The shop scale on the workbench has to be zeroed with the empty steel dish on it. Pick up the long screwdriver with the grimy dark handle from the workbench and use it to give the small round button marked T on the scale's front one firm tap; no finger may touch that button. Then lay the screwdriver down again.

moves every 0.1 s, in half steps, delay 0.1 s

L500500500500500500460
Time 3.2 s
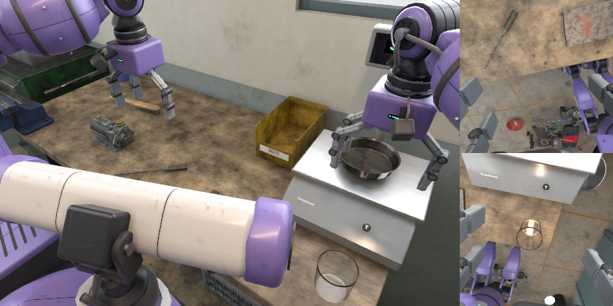C539 R564596352500600500581500441128e584556273 L449591406500600500581500441128e379547363

L501512510500504500460
L501532527500510500460
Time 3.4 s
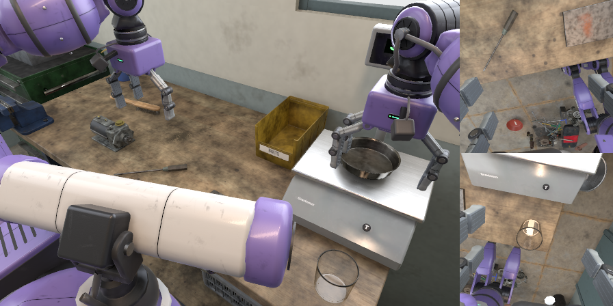C539 R564596352500600500581500441128e584556273 L449592406500600500580500440128e379547363

L503546539500518500500
L504554543500528500460
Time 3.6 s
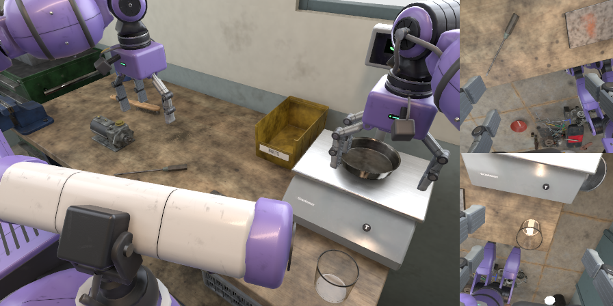C539 R564596351500600500581500441128e584556273 L449596409500600500577500436115e379548365

L504556543500536500460
L504558543502538499463
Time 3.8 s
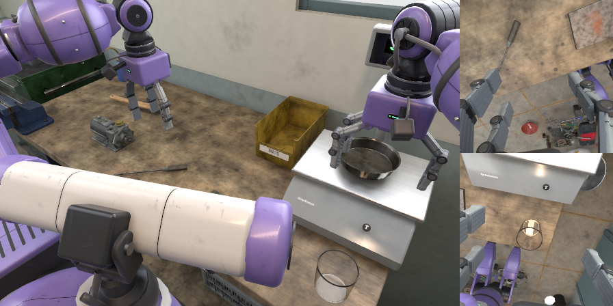C539 R564596352500600500581500441128e584556272 L450602414500600499569500427078e380550368

L504558543502536499500
L503560541500536500500
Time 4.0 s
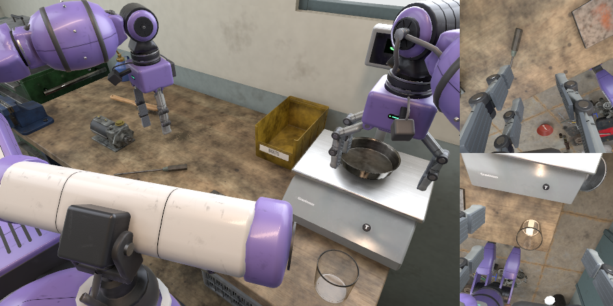C539 R564596352500600500581500441128e584556272 L450609419499600500557500418051e381553371

L504560536502538499500
L504562534501538498500
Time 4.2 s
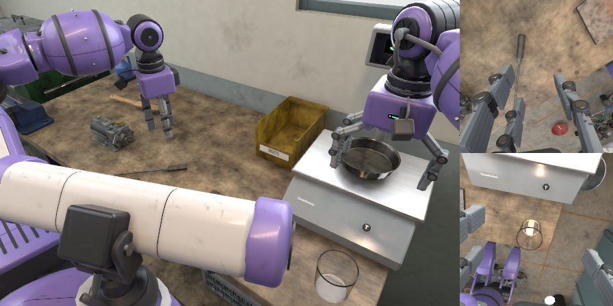C539 R564596352500600500581500441128e584556272 L450616424499600499545500411051e382555374

L503564532501536498500
L502564529500534500500
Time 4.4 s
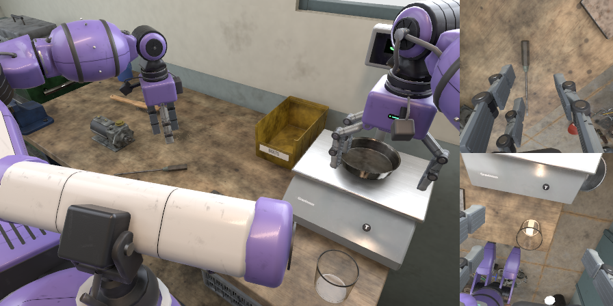C539 R564596352500600500581500441128e584556272 L451623427500600500531500405051e383557376

L502564522500528500500
L503566518502518499500
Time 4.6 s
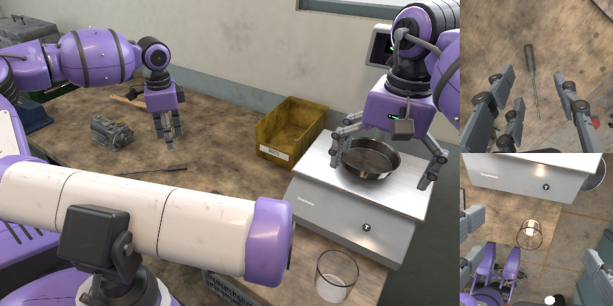C539 R564596352500600500581500441128e584556272 L451630430499600499519499402051e385558378

L501558512502508499500
L500546506
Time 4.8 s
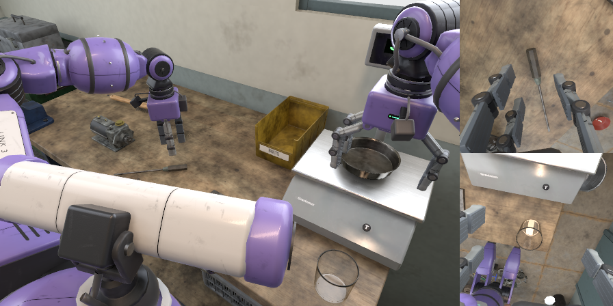C539 R564596352500600500581500441128e584556272 L451638432499600500513500401051e387559380

L501528502
L500510500
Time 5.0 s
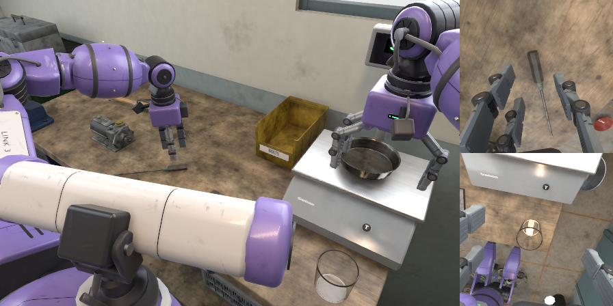C539 R564596352500600500581500441128e584556273 L451642433499600500513500401051e388560381

hold
L500500500
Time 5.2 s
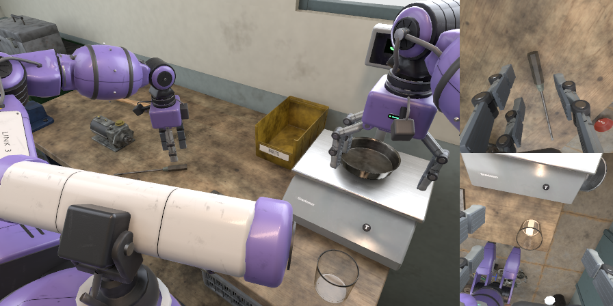C539 R564596352500600500581500441128e584556273 L451643433499600500513500401051e388560381

hold
L500516500
L499538498
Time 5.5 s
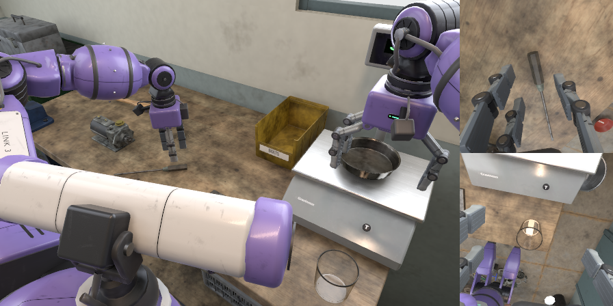C539 R564596352500600500581500441128e584556273 L451643433500600500513500401051e388560381

L499552498
L500554500
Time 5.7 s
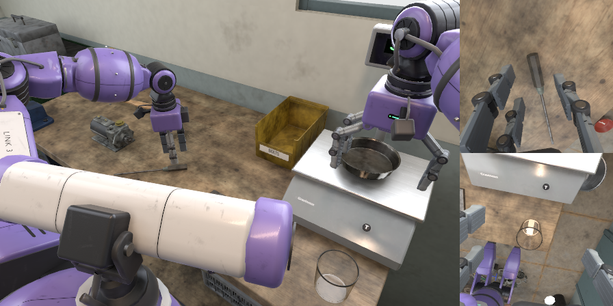C539 R564596351500600500581500441128e584556273 L451647432499600500513500401051e388561382

L500546500
L500534500
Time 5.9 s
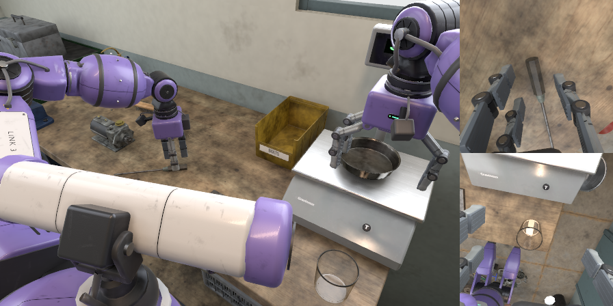C539 R564596352500600500581500441128e584556273 L451653433499600500513500401051e390562383

L499520498
L500508500
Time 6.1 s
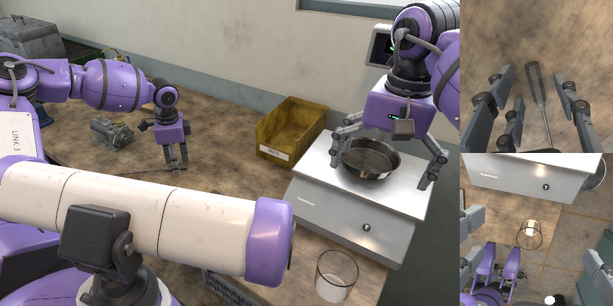C539 R564596352500600500581500441128e584556273 L451657433499600500513500401051e391562384

hold
L500500500500500500460
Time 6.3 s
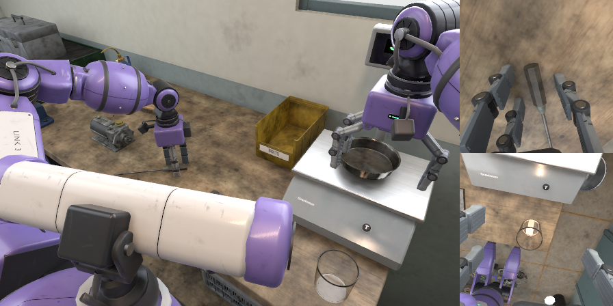C539 R564596352500600500581500441128e584556273 L451658432499600500513500401051e391562384

L500500500500500500460
L500500500500500500460
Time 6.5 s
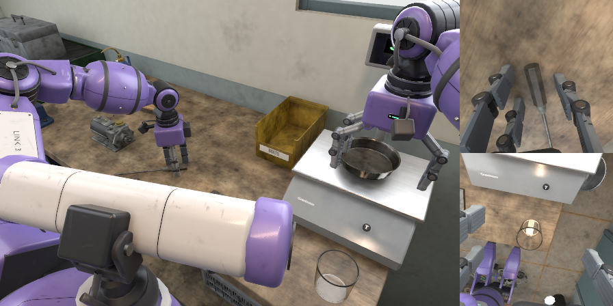C539 R564596352500600500581500441128e584556273 L451658432499600500513500401051e391562384

hold
L500500500500500500460
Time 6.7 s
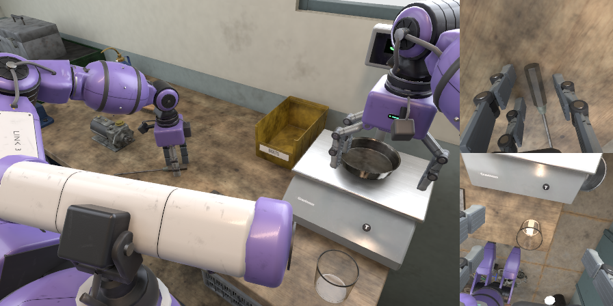C539 R564596352500600500581500441128e584556273 L451658432500600500513500401042e391562384

L500500500500500500466
hold
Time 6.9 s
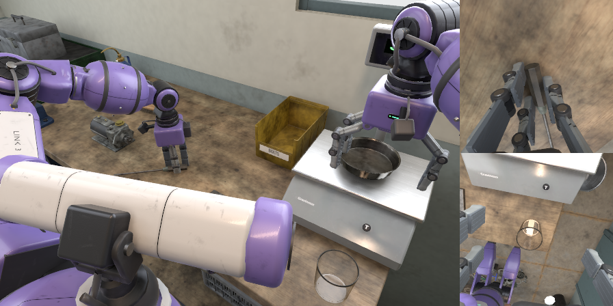C539 R564596352500600500581500441128e584556273 L451658432500600500513500401019e391562384

hold
hold
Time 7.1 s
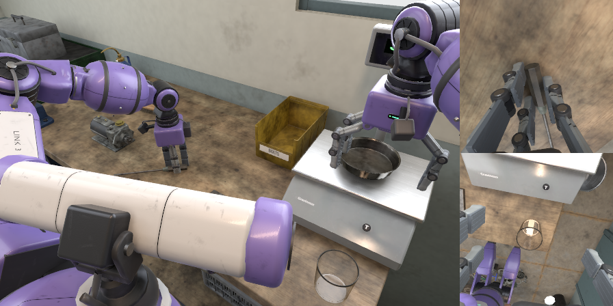C539 R564596352500600500581500441128e584556273 L451658432500600500513500401019e391562384

L500488500
L500472500e491492492
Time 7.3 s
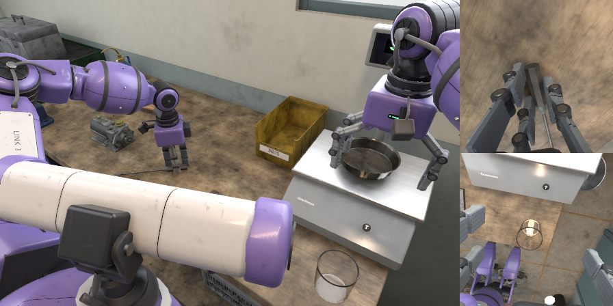C539 R564596352500600500581500441128e584556273 L451658432499600500513500401019e391562384

L500456500e488490489
L500442500e487492489
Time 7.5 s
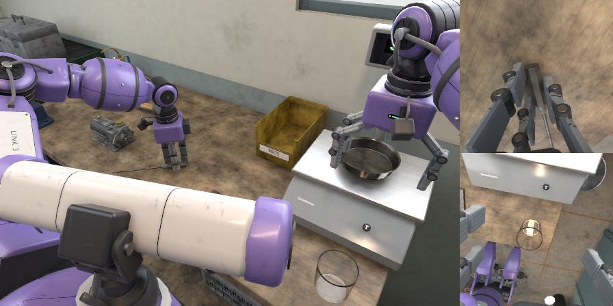C539 R564596352500600500581500441128e584556273 L451654433500600500513500401019e390562384

L500442500e488492489
L500450500e493490490
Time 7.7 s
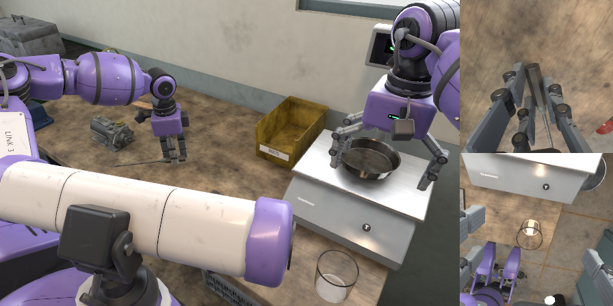C539 R564596352500600500581500441128e584556273 L451647433500600500513500401019e388561382

L500466500
hold
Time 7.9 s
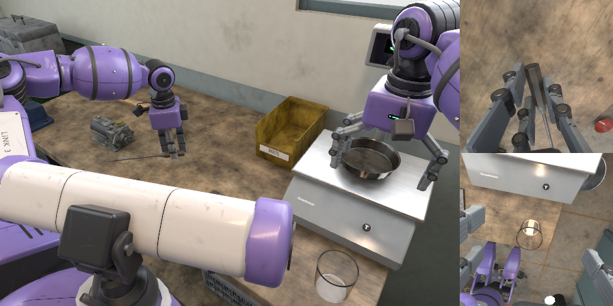C539 R564596352500600500581500441128e584556273 L451642432500600500513500401019e387560381

hold
hold
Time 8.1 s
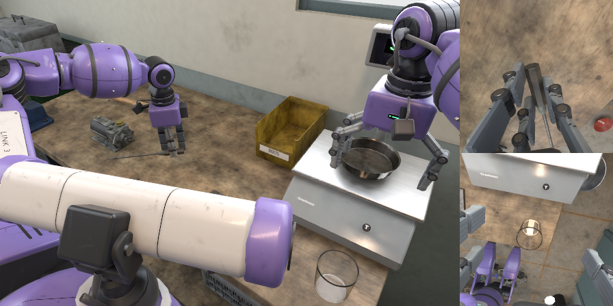C539 R564596352500600500581500441128e584556273 L451641432500600500513500401019e387560381

R503498497 L502496499
R519488486 L512476492501502498500
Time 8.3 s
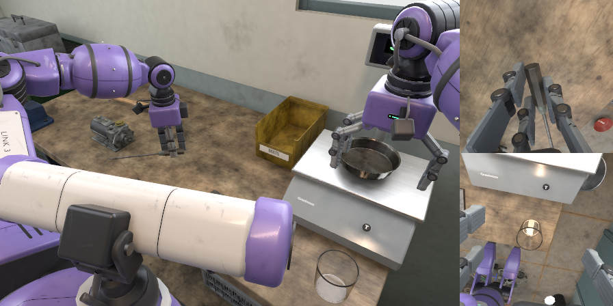C539 R564596352500600500581500441128e584556273 L451641433500600500513500401019e387560381

R538476472 L527454486500502494500
R554466457 L547440474501502487500
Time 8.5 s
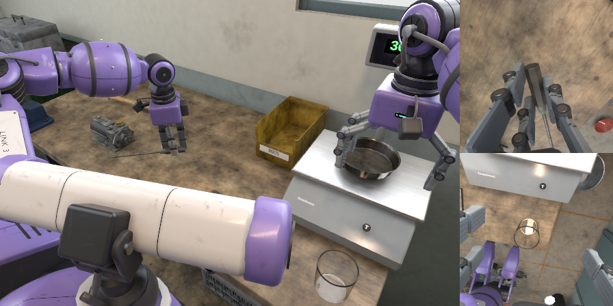C539 R567594350500600500581500441128e584556271 L453638432501600500512500401019e387560381

R566460448 L561432466501502481500
R570456447e502502458 L562426461501502473500
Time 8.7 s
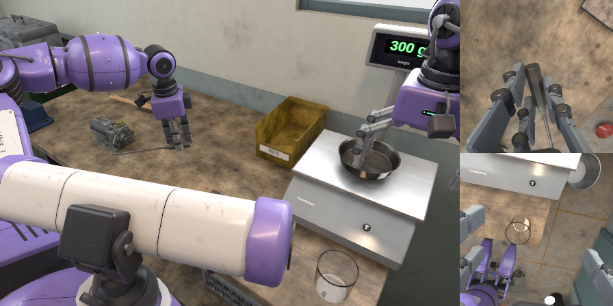C539 R574590344500600500581500441128e585557267 L459631429507600501511500401019e387558380

R567458450e499496467 L557422459499504467500
R556462457 L547424461498506463500
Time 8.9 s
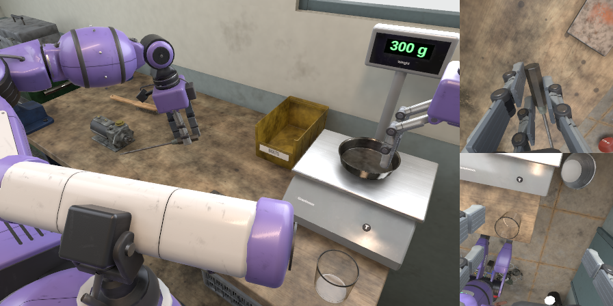C539 R582585339499600500581501441128e586558262 L466622424518598501511499401019e384559378

R548468463e498498480 L540428464498506463500
R538478472e493488481 L536432465498506463500
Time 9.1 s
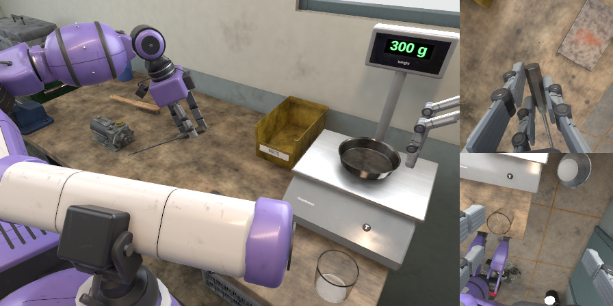C539 R588581334499600500581501441128e586558259 L471614420532595501508498400019e379562378

R527484480e490482486 L533434463498506463500
R516490489 L529438463498508463500
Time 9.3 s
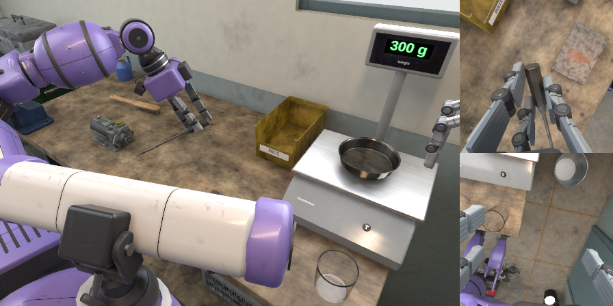C539 R592579331499600500581501441128e585557257 L475606416545589499505497400019e375568379

L528440461496510464500
L528446461496510464500
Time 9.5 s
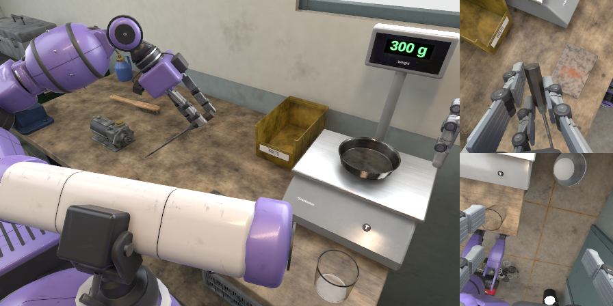C539 R593578330500600500581500441128e584555256 L478599411557582497502496400019e371575380

L528450461496510464500
L528454461495510462500
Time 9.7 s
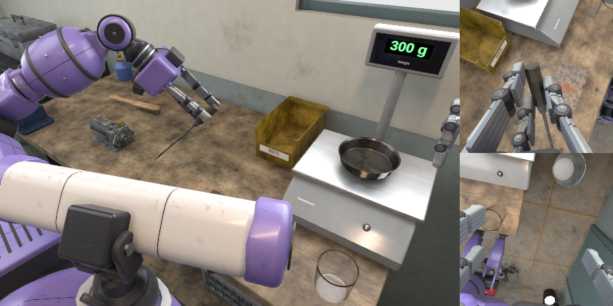C539 R593578330500600500581500441128e584555256 L482593407568573494497495400019e369582381

L530458458496512464500
L531462456496514466500
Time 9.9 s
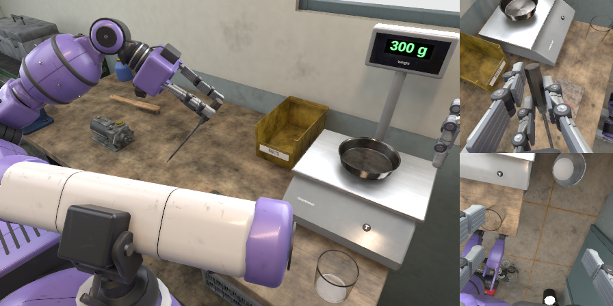C539 R593578330500600500581500441128e584555256 L485588402578562490492494400019e368589382

L533466455496514466500
L535472455496516466500
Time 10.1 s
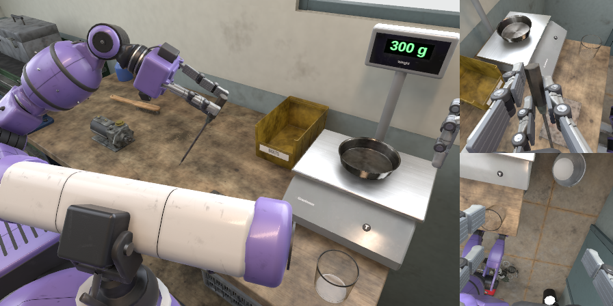C539 R593578330500600500581500441128e584555256 L488584397584552485486494401019e368594383

L538478452496518466500
L543482448498518465500
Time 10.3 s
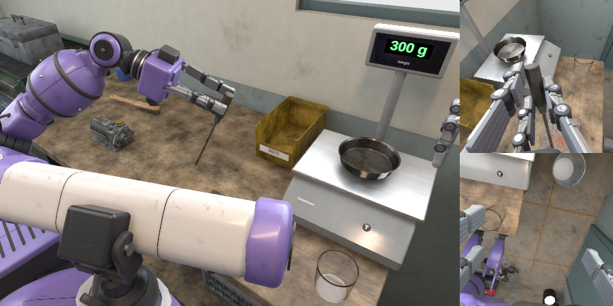C539 R593578330500600500581500441128e584555256 L493581392589540479479495402019e368599384

L551486446501518466500
L558492442504520470500
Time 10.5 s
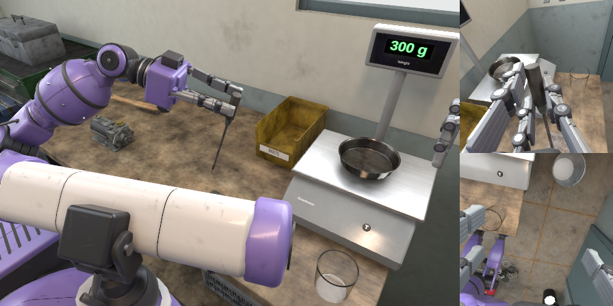C539 R593578330500600500581500441128e584555256 L498579386592528473472499404019e369603386

L565498436506522471500e555552540
L572506432509522473500e578564548
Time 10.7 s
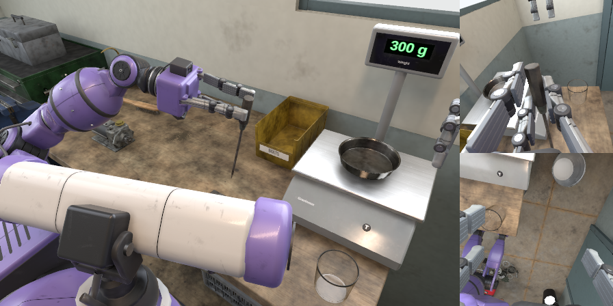C539 R593578330500600500581500441128e584555256 L505578380592518466465504407019e373606389

L577510428511522474500e586554546
L577514426515520479500
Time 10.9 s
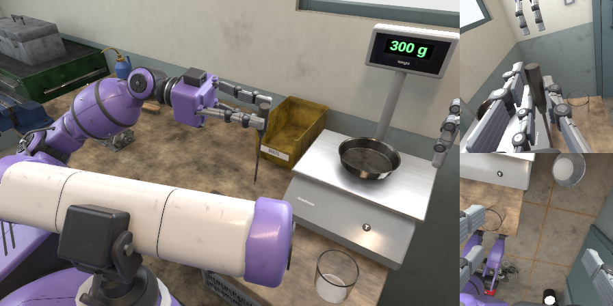C539 R593578331500600500581500441128e584555256 L513579372590510458457512410019e381613394

L576520424518516482500
L576524424520512484500
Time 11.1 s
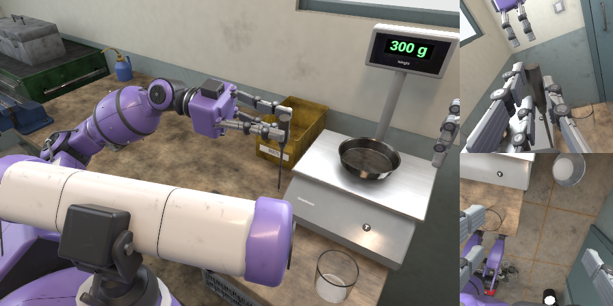C539 R593578330500600500581500441128e584555256 L522581363588506452452521415019e392617399

L577528428521510486500e593506525
L578532432520508490500e590492522
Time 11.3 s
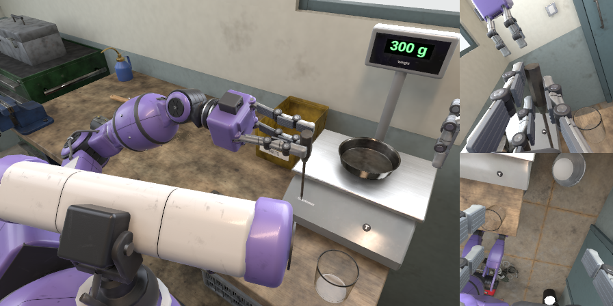C539 R593578330500600500581500441128e584555256 L530583355585504448450530419019e402620403

L580534438519504493500e588486516
L581534450515502494500e586488511
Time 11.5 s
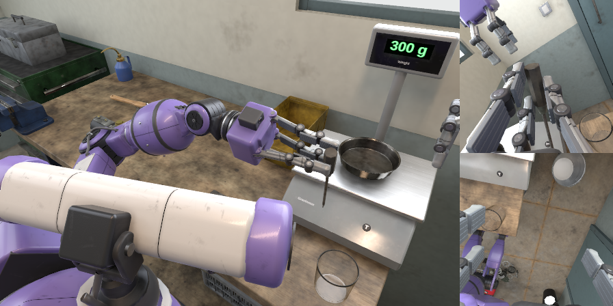C539 R593578330500600500581500441128e584556256 L540587347584505446448538423019e413620406

L581536462510500497500
L572538477
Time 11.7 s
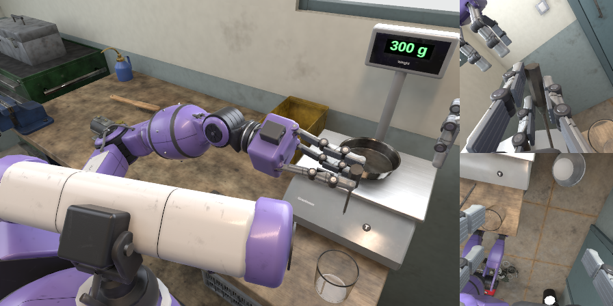C539 R593578330500600500581500441128e584555256 L549590342583505445448543426019e423619407

L557536490
L539534499502498499500
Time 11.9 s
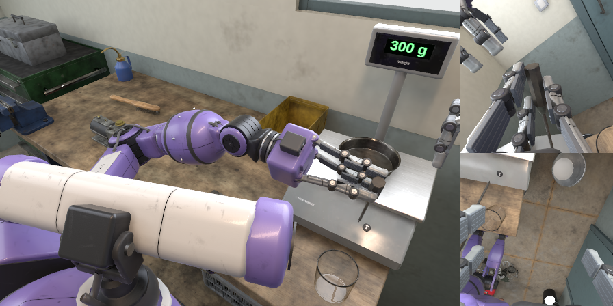C539 R593578330500600500581500441128e584555256 L556594340584506445449543426019e431619407

L523528506
L510518505
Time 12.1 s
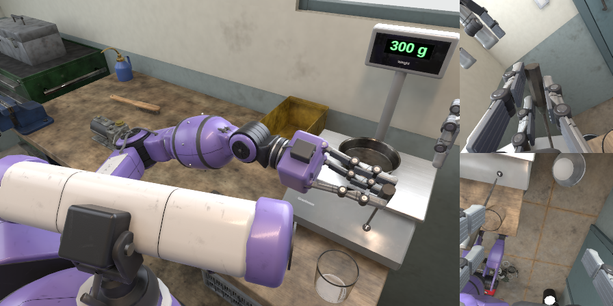C539 R593578330500600500581500441128e584555256 L560597339584506446449544426019e436621406

hold
hold
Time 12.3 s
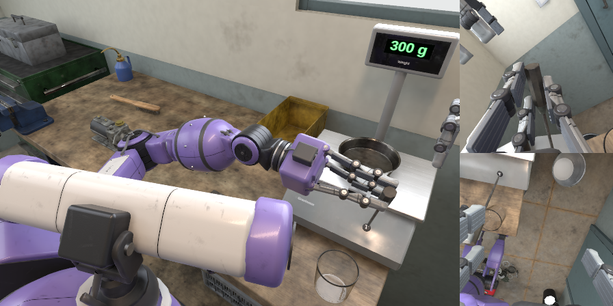C539 R593578330500600500581500441128e584555256 L561599340584506446449544426019e436623406

hold
L501502502
L502506506
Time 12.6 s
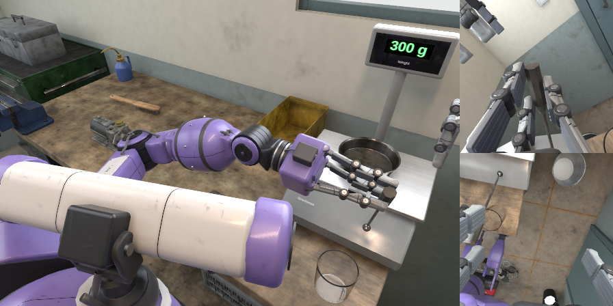C539 R593578330500600500581500441128e584555256 L561599340584506446449544426019e436623406

L502508506
L504508505
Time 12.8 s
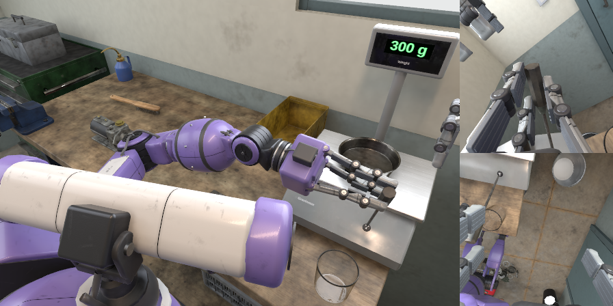C539 R593578330500600500581500441128e584555256 L561600341584506446449544426019e436623406

L504508505
L503508503
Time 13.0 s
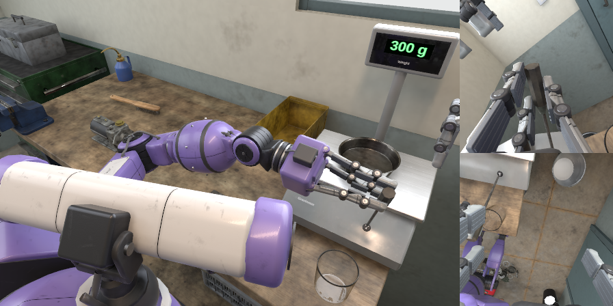C539 R593578330500600500581500441128e584555256 L561601341584506446449544426019e436624406

L501508504
L502508506
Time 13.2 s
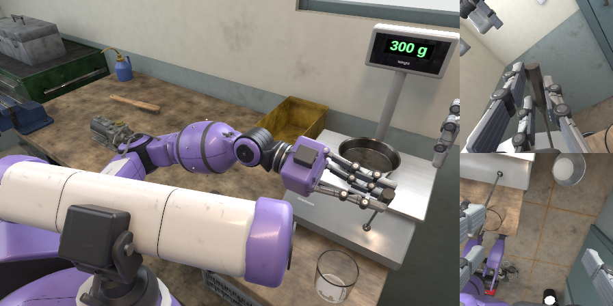C539 R593578330500600500581500441128e584555256 L561602342584506446449544426019e436625406

L504508505
R500500500 L504510505
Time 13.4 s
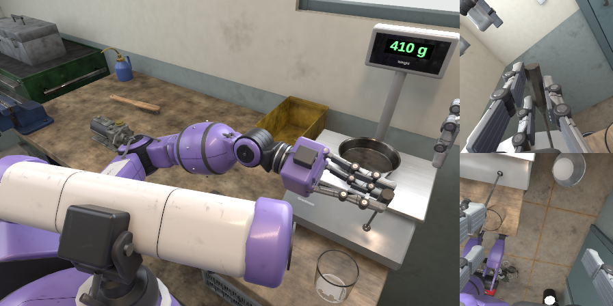C539 R593578330500600500581500441128e584555256 L562602342584506446449544426019e436626405

L506512505
L502500501
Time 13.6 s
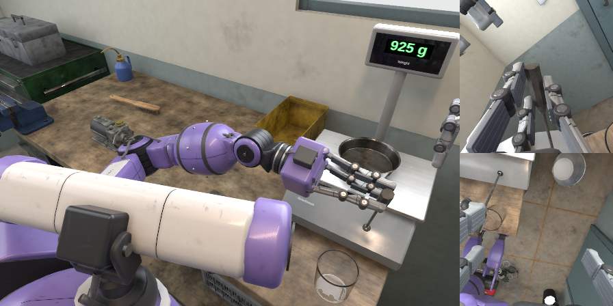C539 R593578330500600500581500441128e584555256 L561602342584506446449544426019e436627405

hold
hold
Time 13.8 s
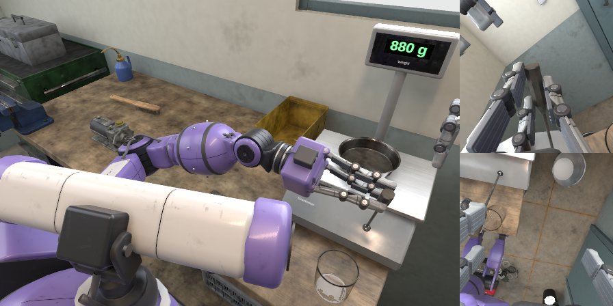C539 R593578330500600500581500441128e584555256 L562602342584506446449544426019e436626405

hold
hold
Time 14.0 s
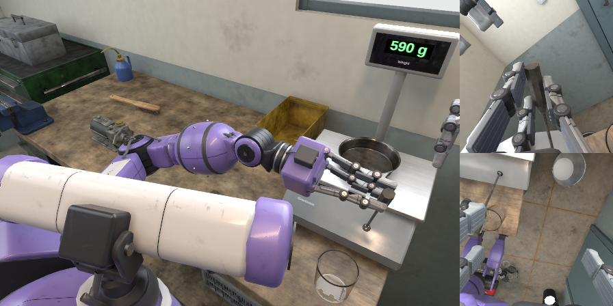C539 R593578330500600500581500441128e584555256 L562602342584506446449544426019e436626405

hold
L496492495
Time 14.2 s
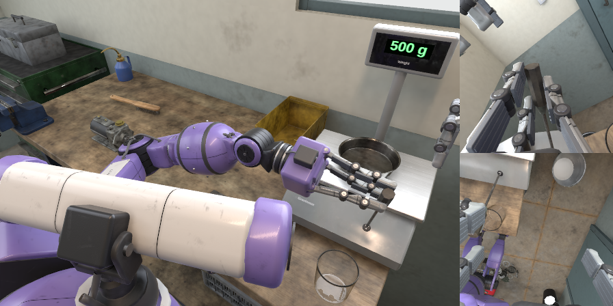C539 R593578330500600500581500441128e584555256 L562602342584506446449544426019e436626405

L493482490
L490476488
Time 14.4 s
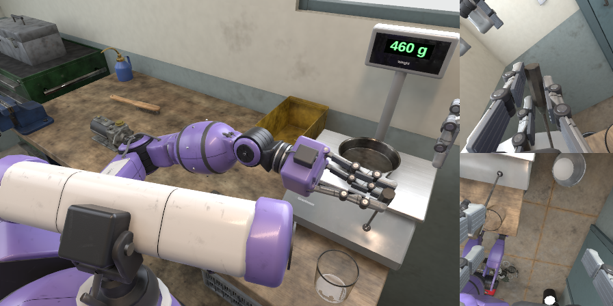C539 R593578330500600500581500441128e584555256 L561601341584506446449544426019e436626406

L490476488
L496486493
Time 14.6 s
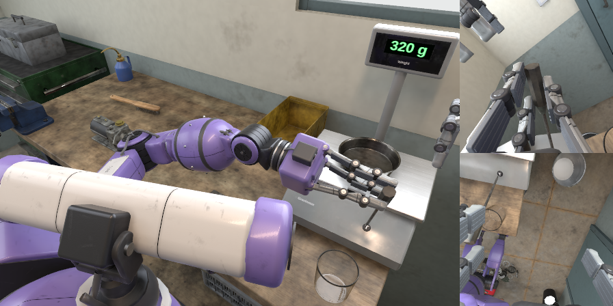C539 R593578330500600500581500441128e584555256 L560598340584506446449544426019e436623406

hold
hold
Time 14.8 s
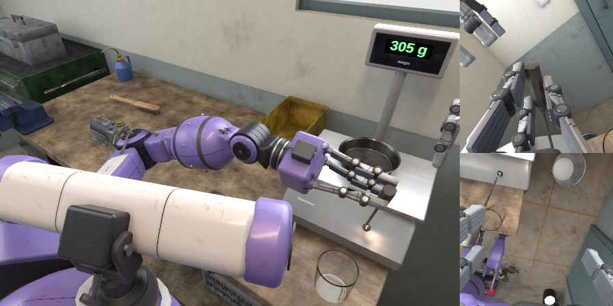C539 R593578330500600500581500441128e584555256 L560597339584506446449544426019e436622406

hold
L482480503501500502500
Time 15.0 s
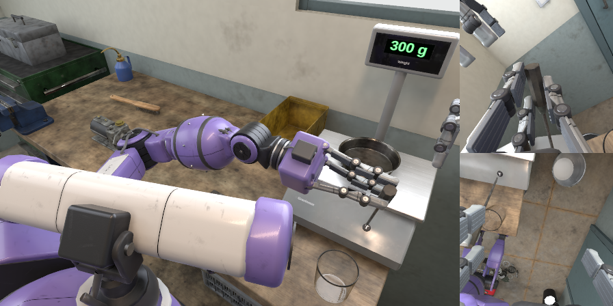C539 R593578330500600500581500441128e584555256 L560597340584506446449544426019e436622406

L460462507501498504500
L441456519501494510500
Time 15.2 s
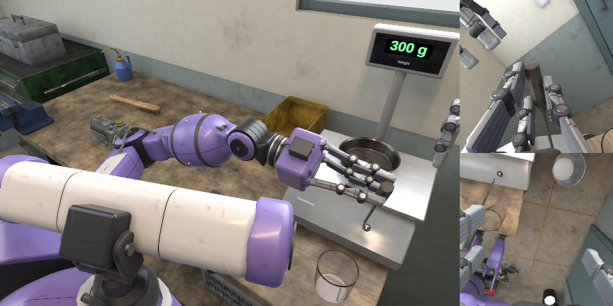C539 R593578330500600500581500441128e584555256 L557594340584507446449543426019e435621407

L430456531499490517500e423430506
L437462535499486525500
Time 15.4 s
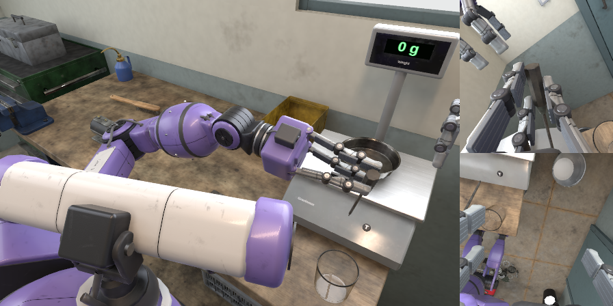C539 R593578330500600500581500441128e584555256 L550589343585511449449541424019e429615408

L450472537501484531500
L462480540501484533500
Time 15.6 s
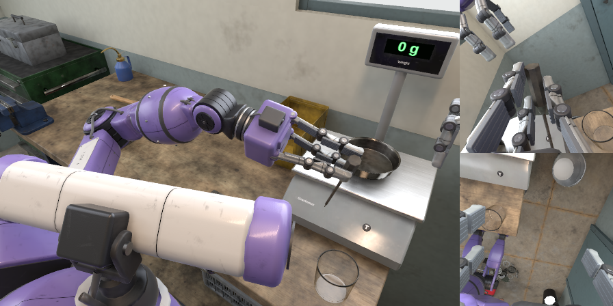C539 R593578330500600500581500441128e584555256 L543585347587520454450535421019e420606408

L465486543501482531500
L461494546501482531500
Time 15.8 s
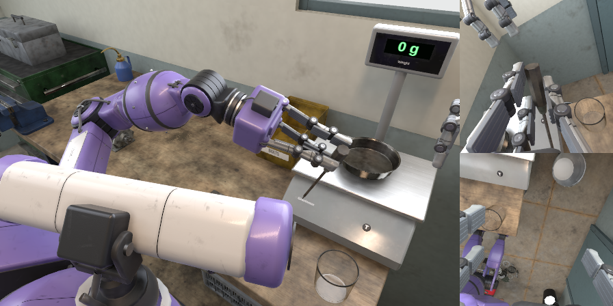C539 R593578330500600500581500441128e584555256 L539584351586531460451529418019e415599407

L460500549501482533500
L461504551501482533500
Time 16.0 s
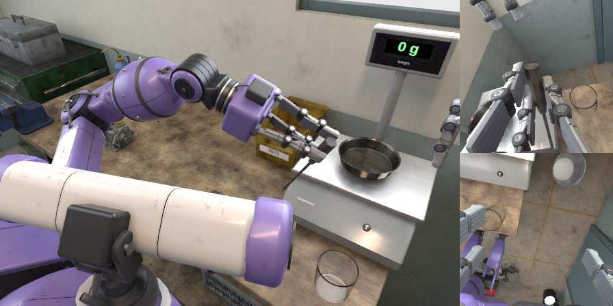C539 R593578330500600500581500441128e584555256 L534583356584542466454523414019e412593406

L459510553501480531500e471464487
L458516556501480531500e473466487
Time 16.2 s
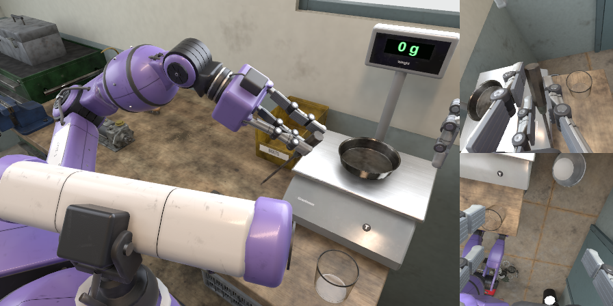C539 R593578330500600500581500441128e584555256 L530584362581552472458518411019e409589404

L454522559501482533500
L453528561501482533500
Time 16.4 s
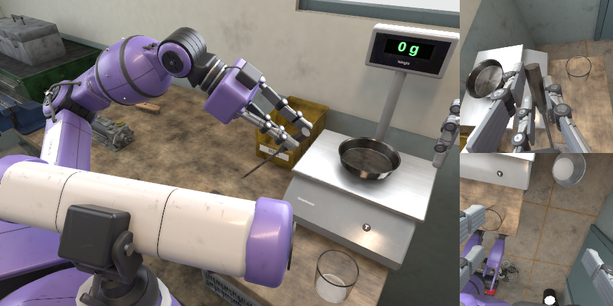C539 R593578330500600500581500441128e584555256 L525586368576561478463513408019e405586403

L452534564501482533500
L448538565501482533500
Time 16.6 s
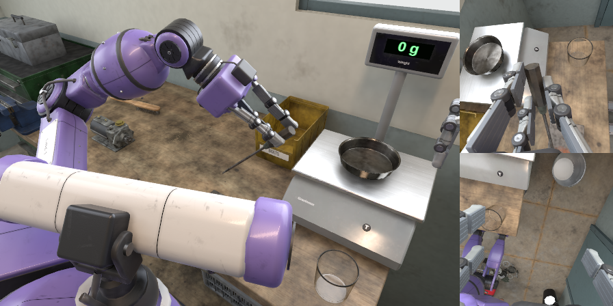C539 R593578330500600500581500441128e584555256 L519589375569570483468509406019e403584402

L444542566501482533500
L441548569501480533500
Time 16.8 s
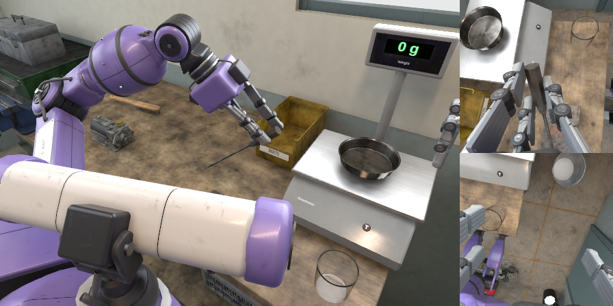C539 R593578330500600500581500441128e584555256 L513594382561579488474505404019e401583401

L439552570501480531500e478492490
L436556568501482531500
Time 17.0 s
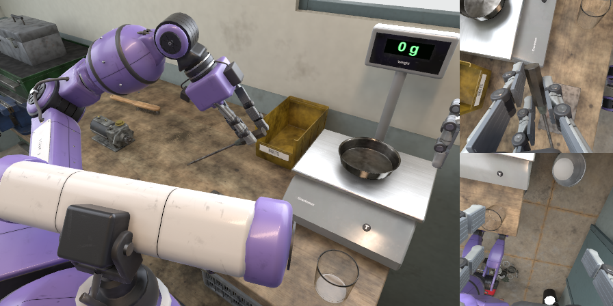C539 R593578330500600500581500441128e584555256 L506599390551585492481502402019e399583400

L436556566501484531500
L436558566501484531500
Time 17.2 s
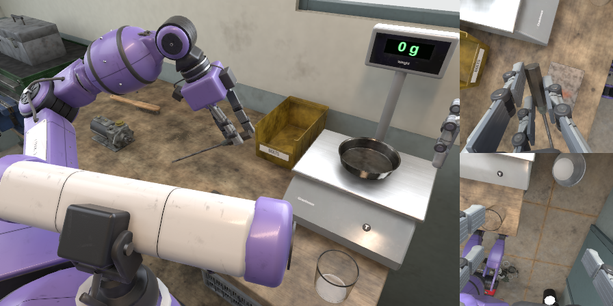C539 R593578330500600500581500441128e584555256 L499605397542591495488500401019e396582399

L435560564502484529500
L435562562501484527500
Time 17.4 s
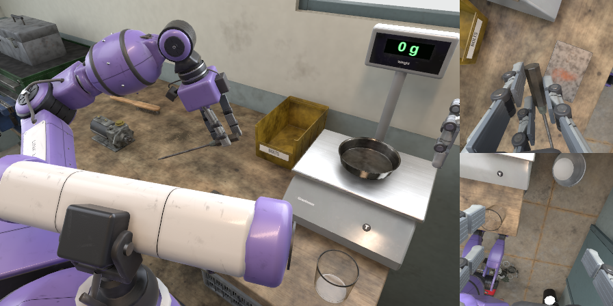C539 R593578330500600500581500441128e584555256 L491611405531595497494498400019e394583398

L434562561501486527500
L436564558501486525500
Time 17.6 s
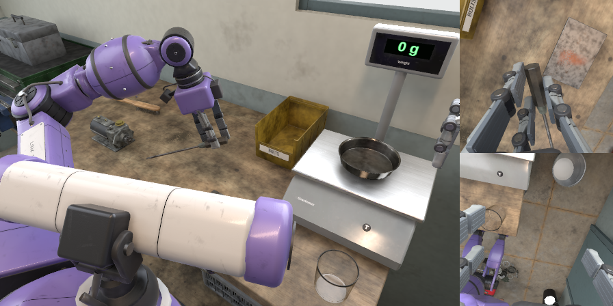C539 R593578330500600500581500441128e584555256 L484618411522598498500498400019e392584397

L435566556500486523500
L432566553502490520500
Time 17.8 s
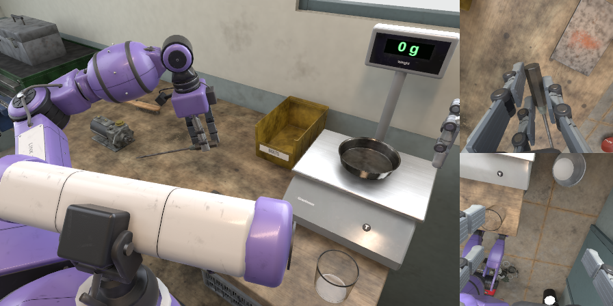C539 R593578330500600500581500441128e584555256 L476625418513599499506498400019e390585397

L429564550503492518500e475498486
L429562543502492514500
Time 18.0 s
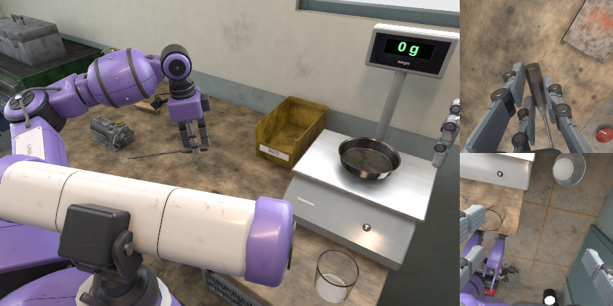C539 R593578330500600500581500441128e584555256 L469633423506600500509499400019e388586396

L433560536500494508500
L442562529
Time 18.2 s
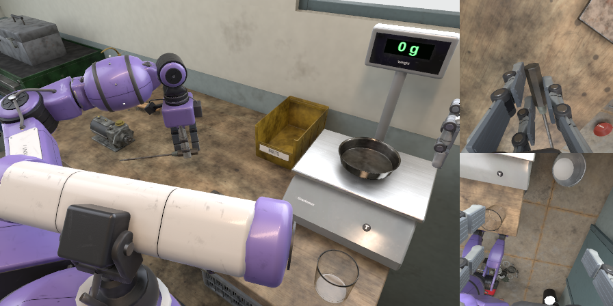C539 R593578330500600500581500441128e584555256 L461640428501600500512500401019e384586394

L454560521501500502500
L470554513
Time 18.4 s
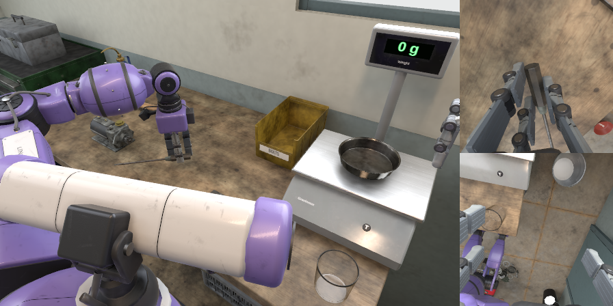C539 R593578330500600500581500441128e584555256 L454647431500600500513500401019e381586392

L483548507
L491536505
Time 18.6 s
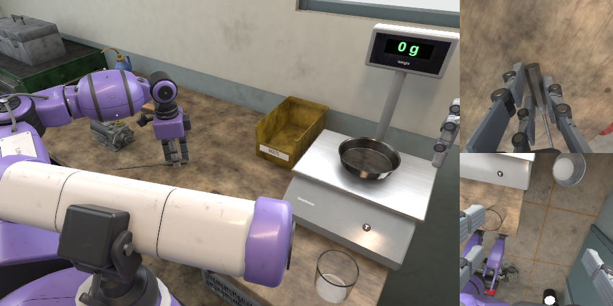C539 R593578330500600500581500441128e584555256 L452653432500600500513500401019e379587390

L496526501
L500514500
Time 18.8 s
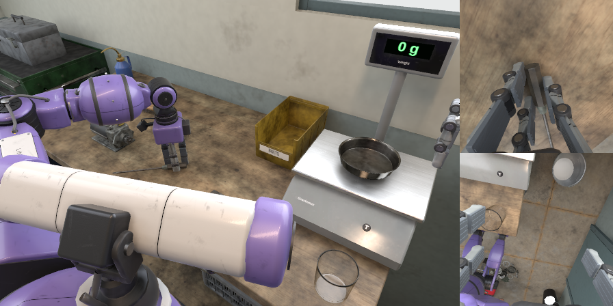C539 R593578330500600500581500441128e584555256 L451657432500600500513500401019e378587390

hold
hold
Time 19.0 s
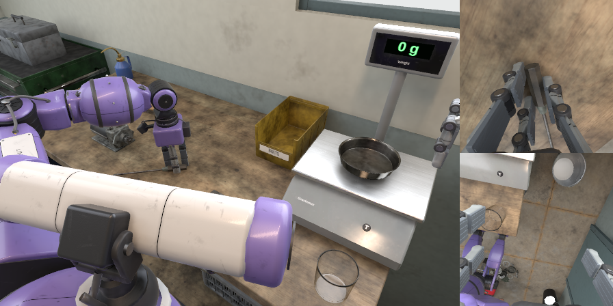C539 R593578330500600500581500441128e584555256 L451658432500600500512500401019e378588390

L500498500500500500515
hold
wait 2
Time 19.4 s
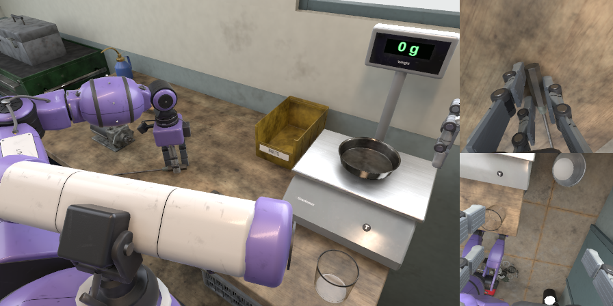C539 R593578330500600500581500441128e584555256 L451658432500600500512500401019e378588390

hold
hold
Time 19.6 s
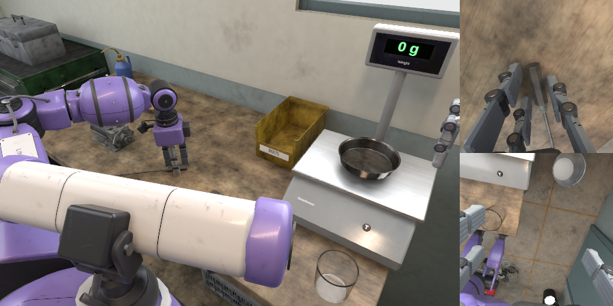C539 R593578330500600500581500441128e584555256 L451658432500600500512500401034e378587390

L500498500500500500516
L500480500
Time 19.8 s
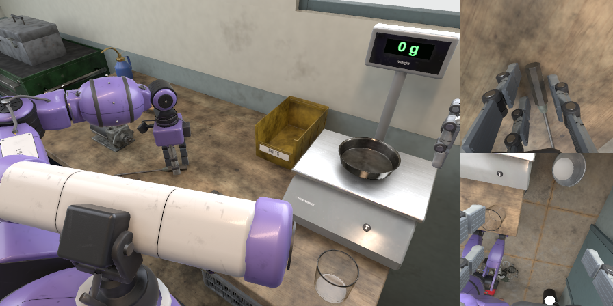C539 R593578330500600500581500441128e584555256 L451658432500600500512500401036e378587390

L500458500
L500440500
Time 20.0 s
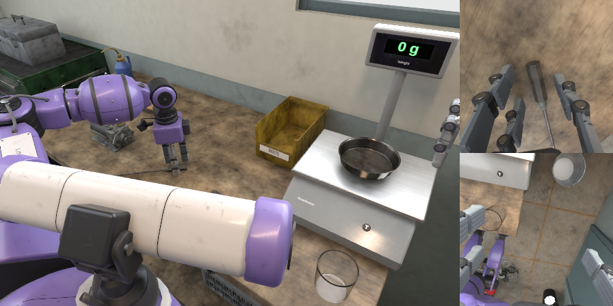C539 R593578330500600500581500441128e584555256 L451655432500600500512500401050e378587390

L500430500
L500432500
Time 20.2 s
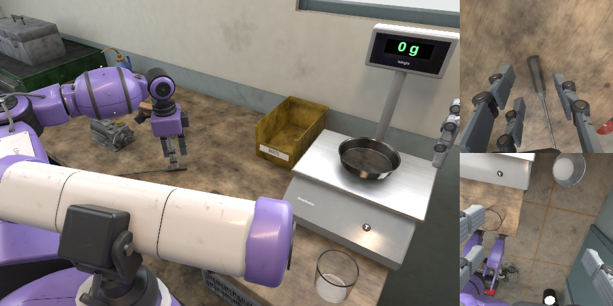C539 R593578330500600500581500441128e584555256 L451647432500600500513500401050e378586390

L501440498500500500514
L502450499
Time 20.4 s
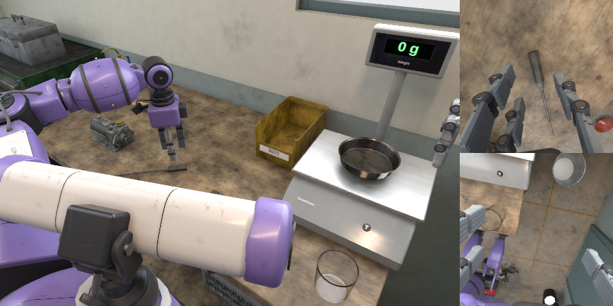C539 R593578330500600500581500441128e584555256 L451640432500600500512500401050e378585390

L500462500
L500480500
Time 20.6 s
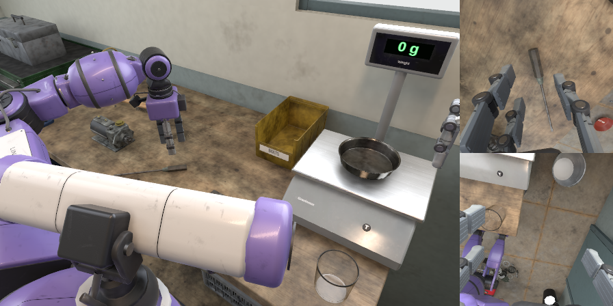C539 R593578330500600500581500441128e584555256 L451634432500600500513500401052e378584390

L500494500
hold
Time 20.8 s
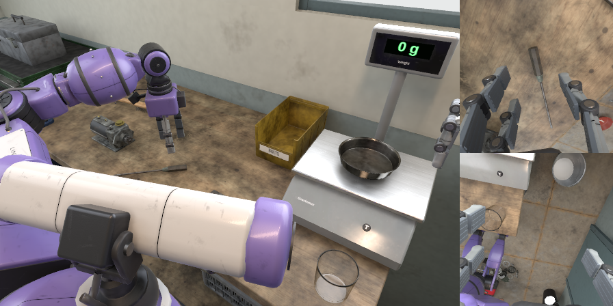C539 R593578330500600500581500441128e584555256 L451633432500600500512500401064e379584390

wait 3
E498491
E493468
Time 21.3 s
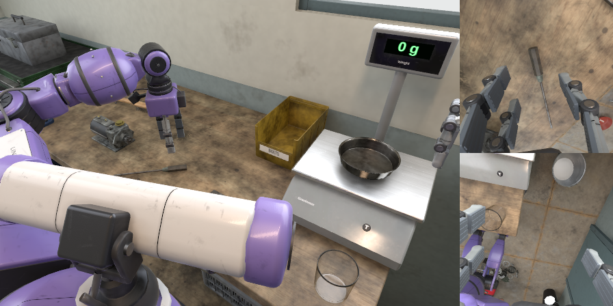C539 R593578330500600500581500441128e584555256 L451633432500600500513500401064e379584390

E487440
E483420
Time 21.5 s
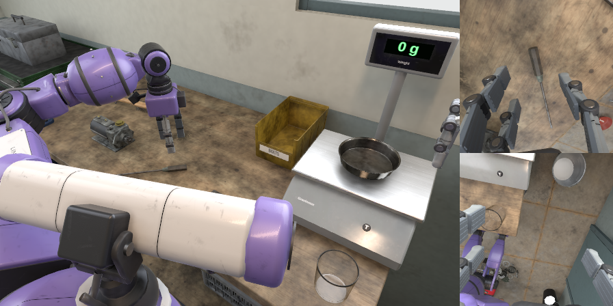C539 R593578330500600500581500441128e584555256 L451633432500600500513500401064e379584390

E484420
E488441
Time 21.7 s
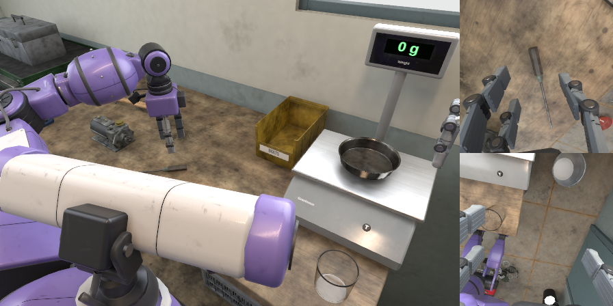C539 R593578330500600500581500441128e584555256 L451633432500600500513500401064e379584390

hold
hold
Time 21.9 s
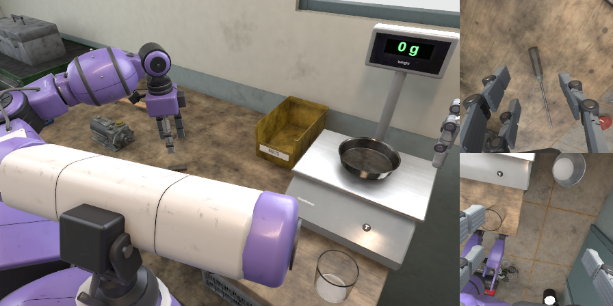C539 R593578330500600500581500441128e584555256 L451633432500600500513500401064e379584390

hold
hold
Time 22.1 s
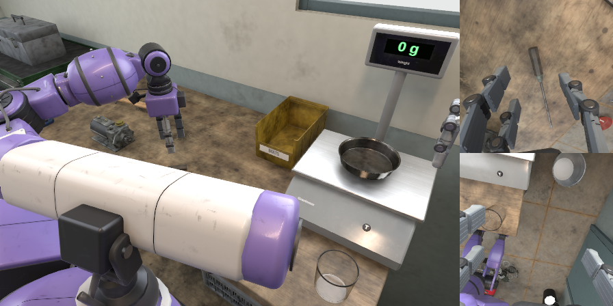C539 R593578330500600500581500441128e584555256 L451633432500600500513500401064e379584390

hold
hold
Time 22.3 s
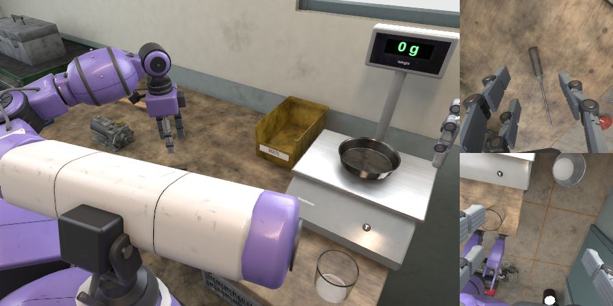C539 R593578330500600500581500441128e584555256 L451633432500600500513500401064e379584390

hold
hold
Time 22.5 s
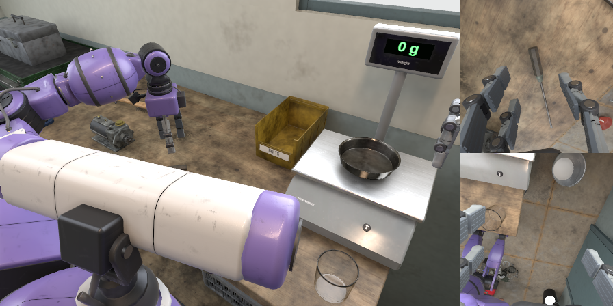C539 R593578330500600500581500441128e584555256 L451633432500600500513500401064e379584390

hold
hold
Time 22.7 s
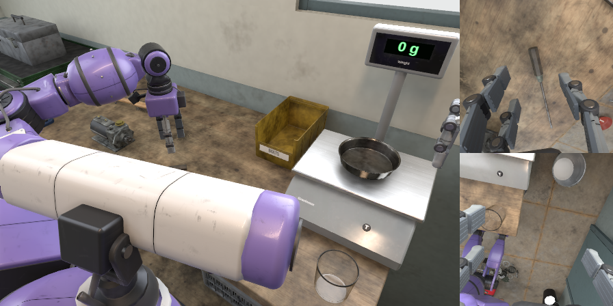C539 R593578330500600500581500441128e584555256 L451633432500600500513500401064e379584390

hold
hold
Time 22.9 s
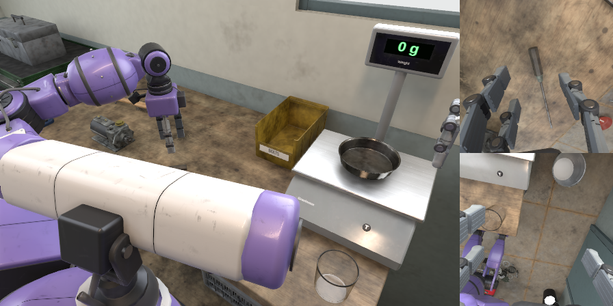C539 R593578330500600500581500441128e584555256 L451633432500600500513500401064e379584390

done
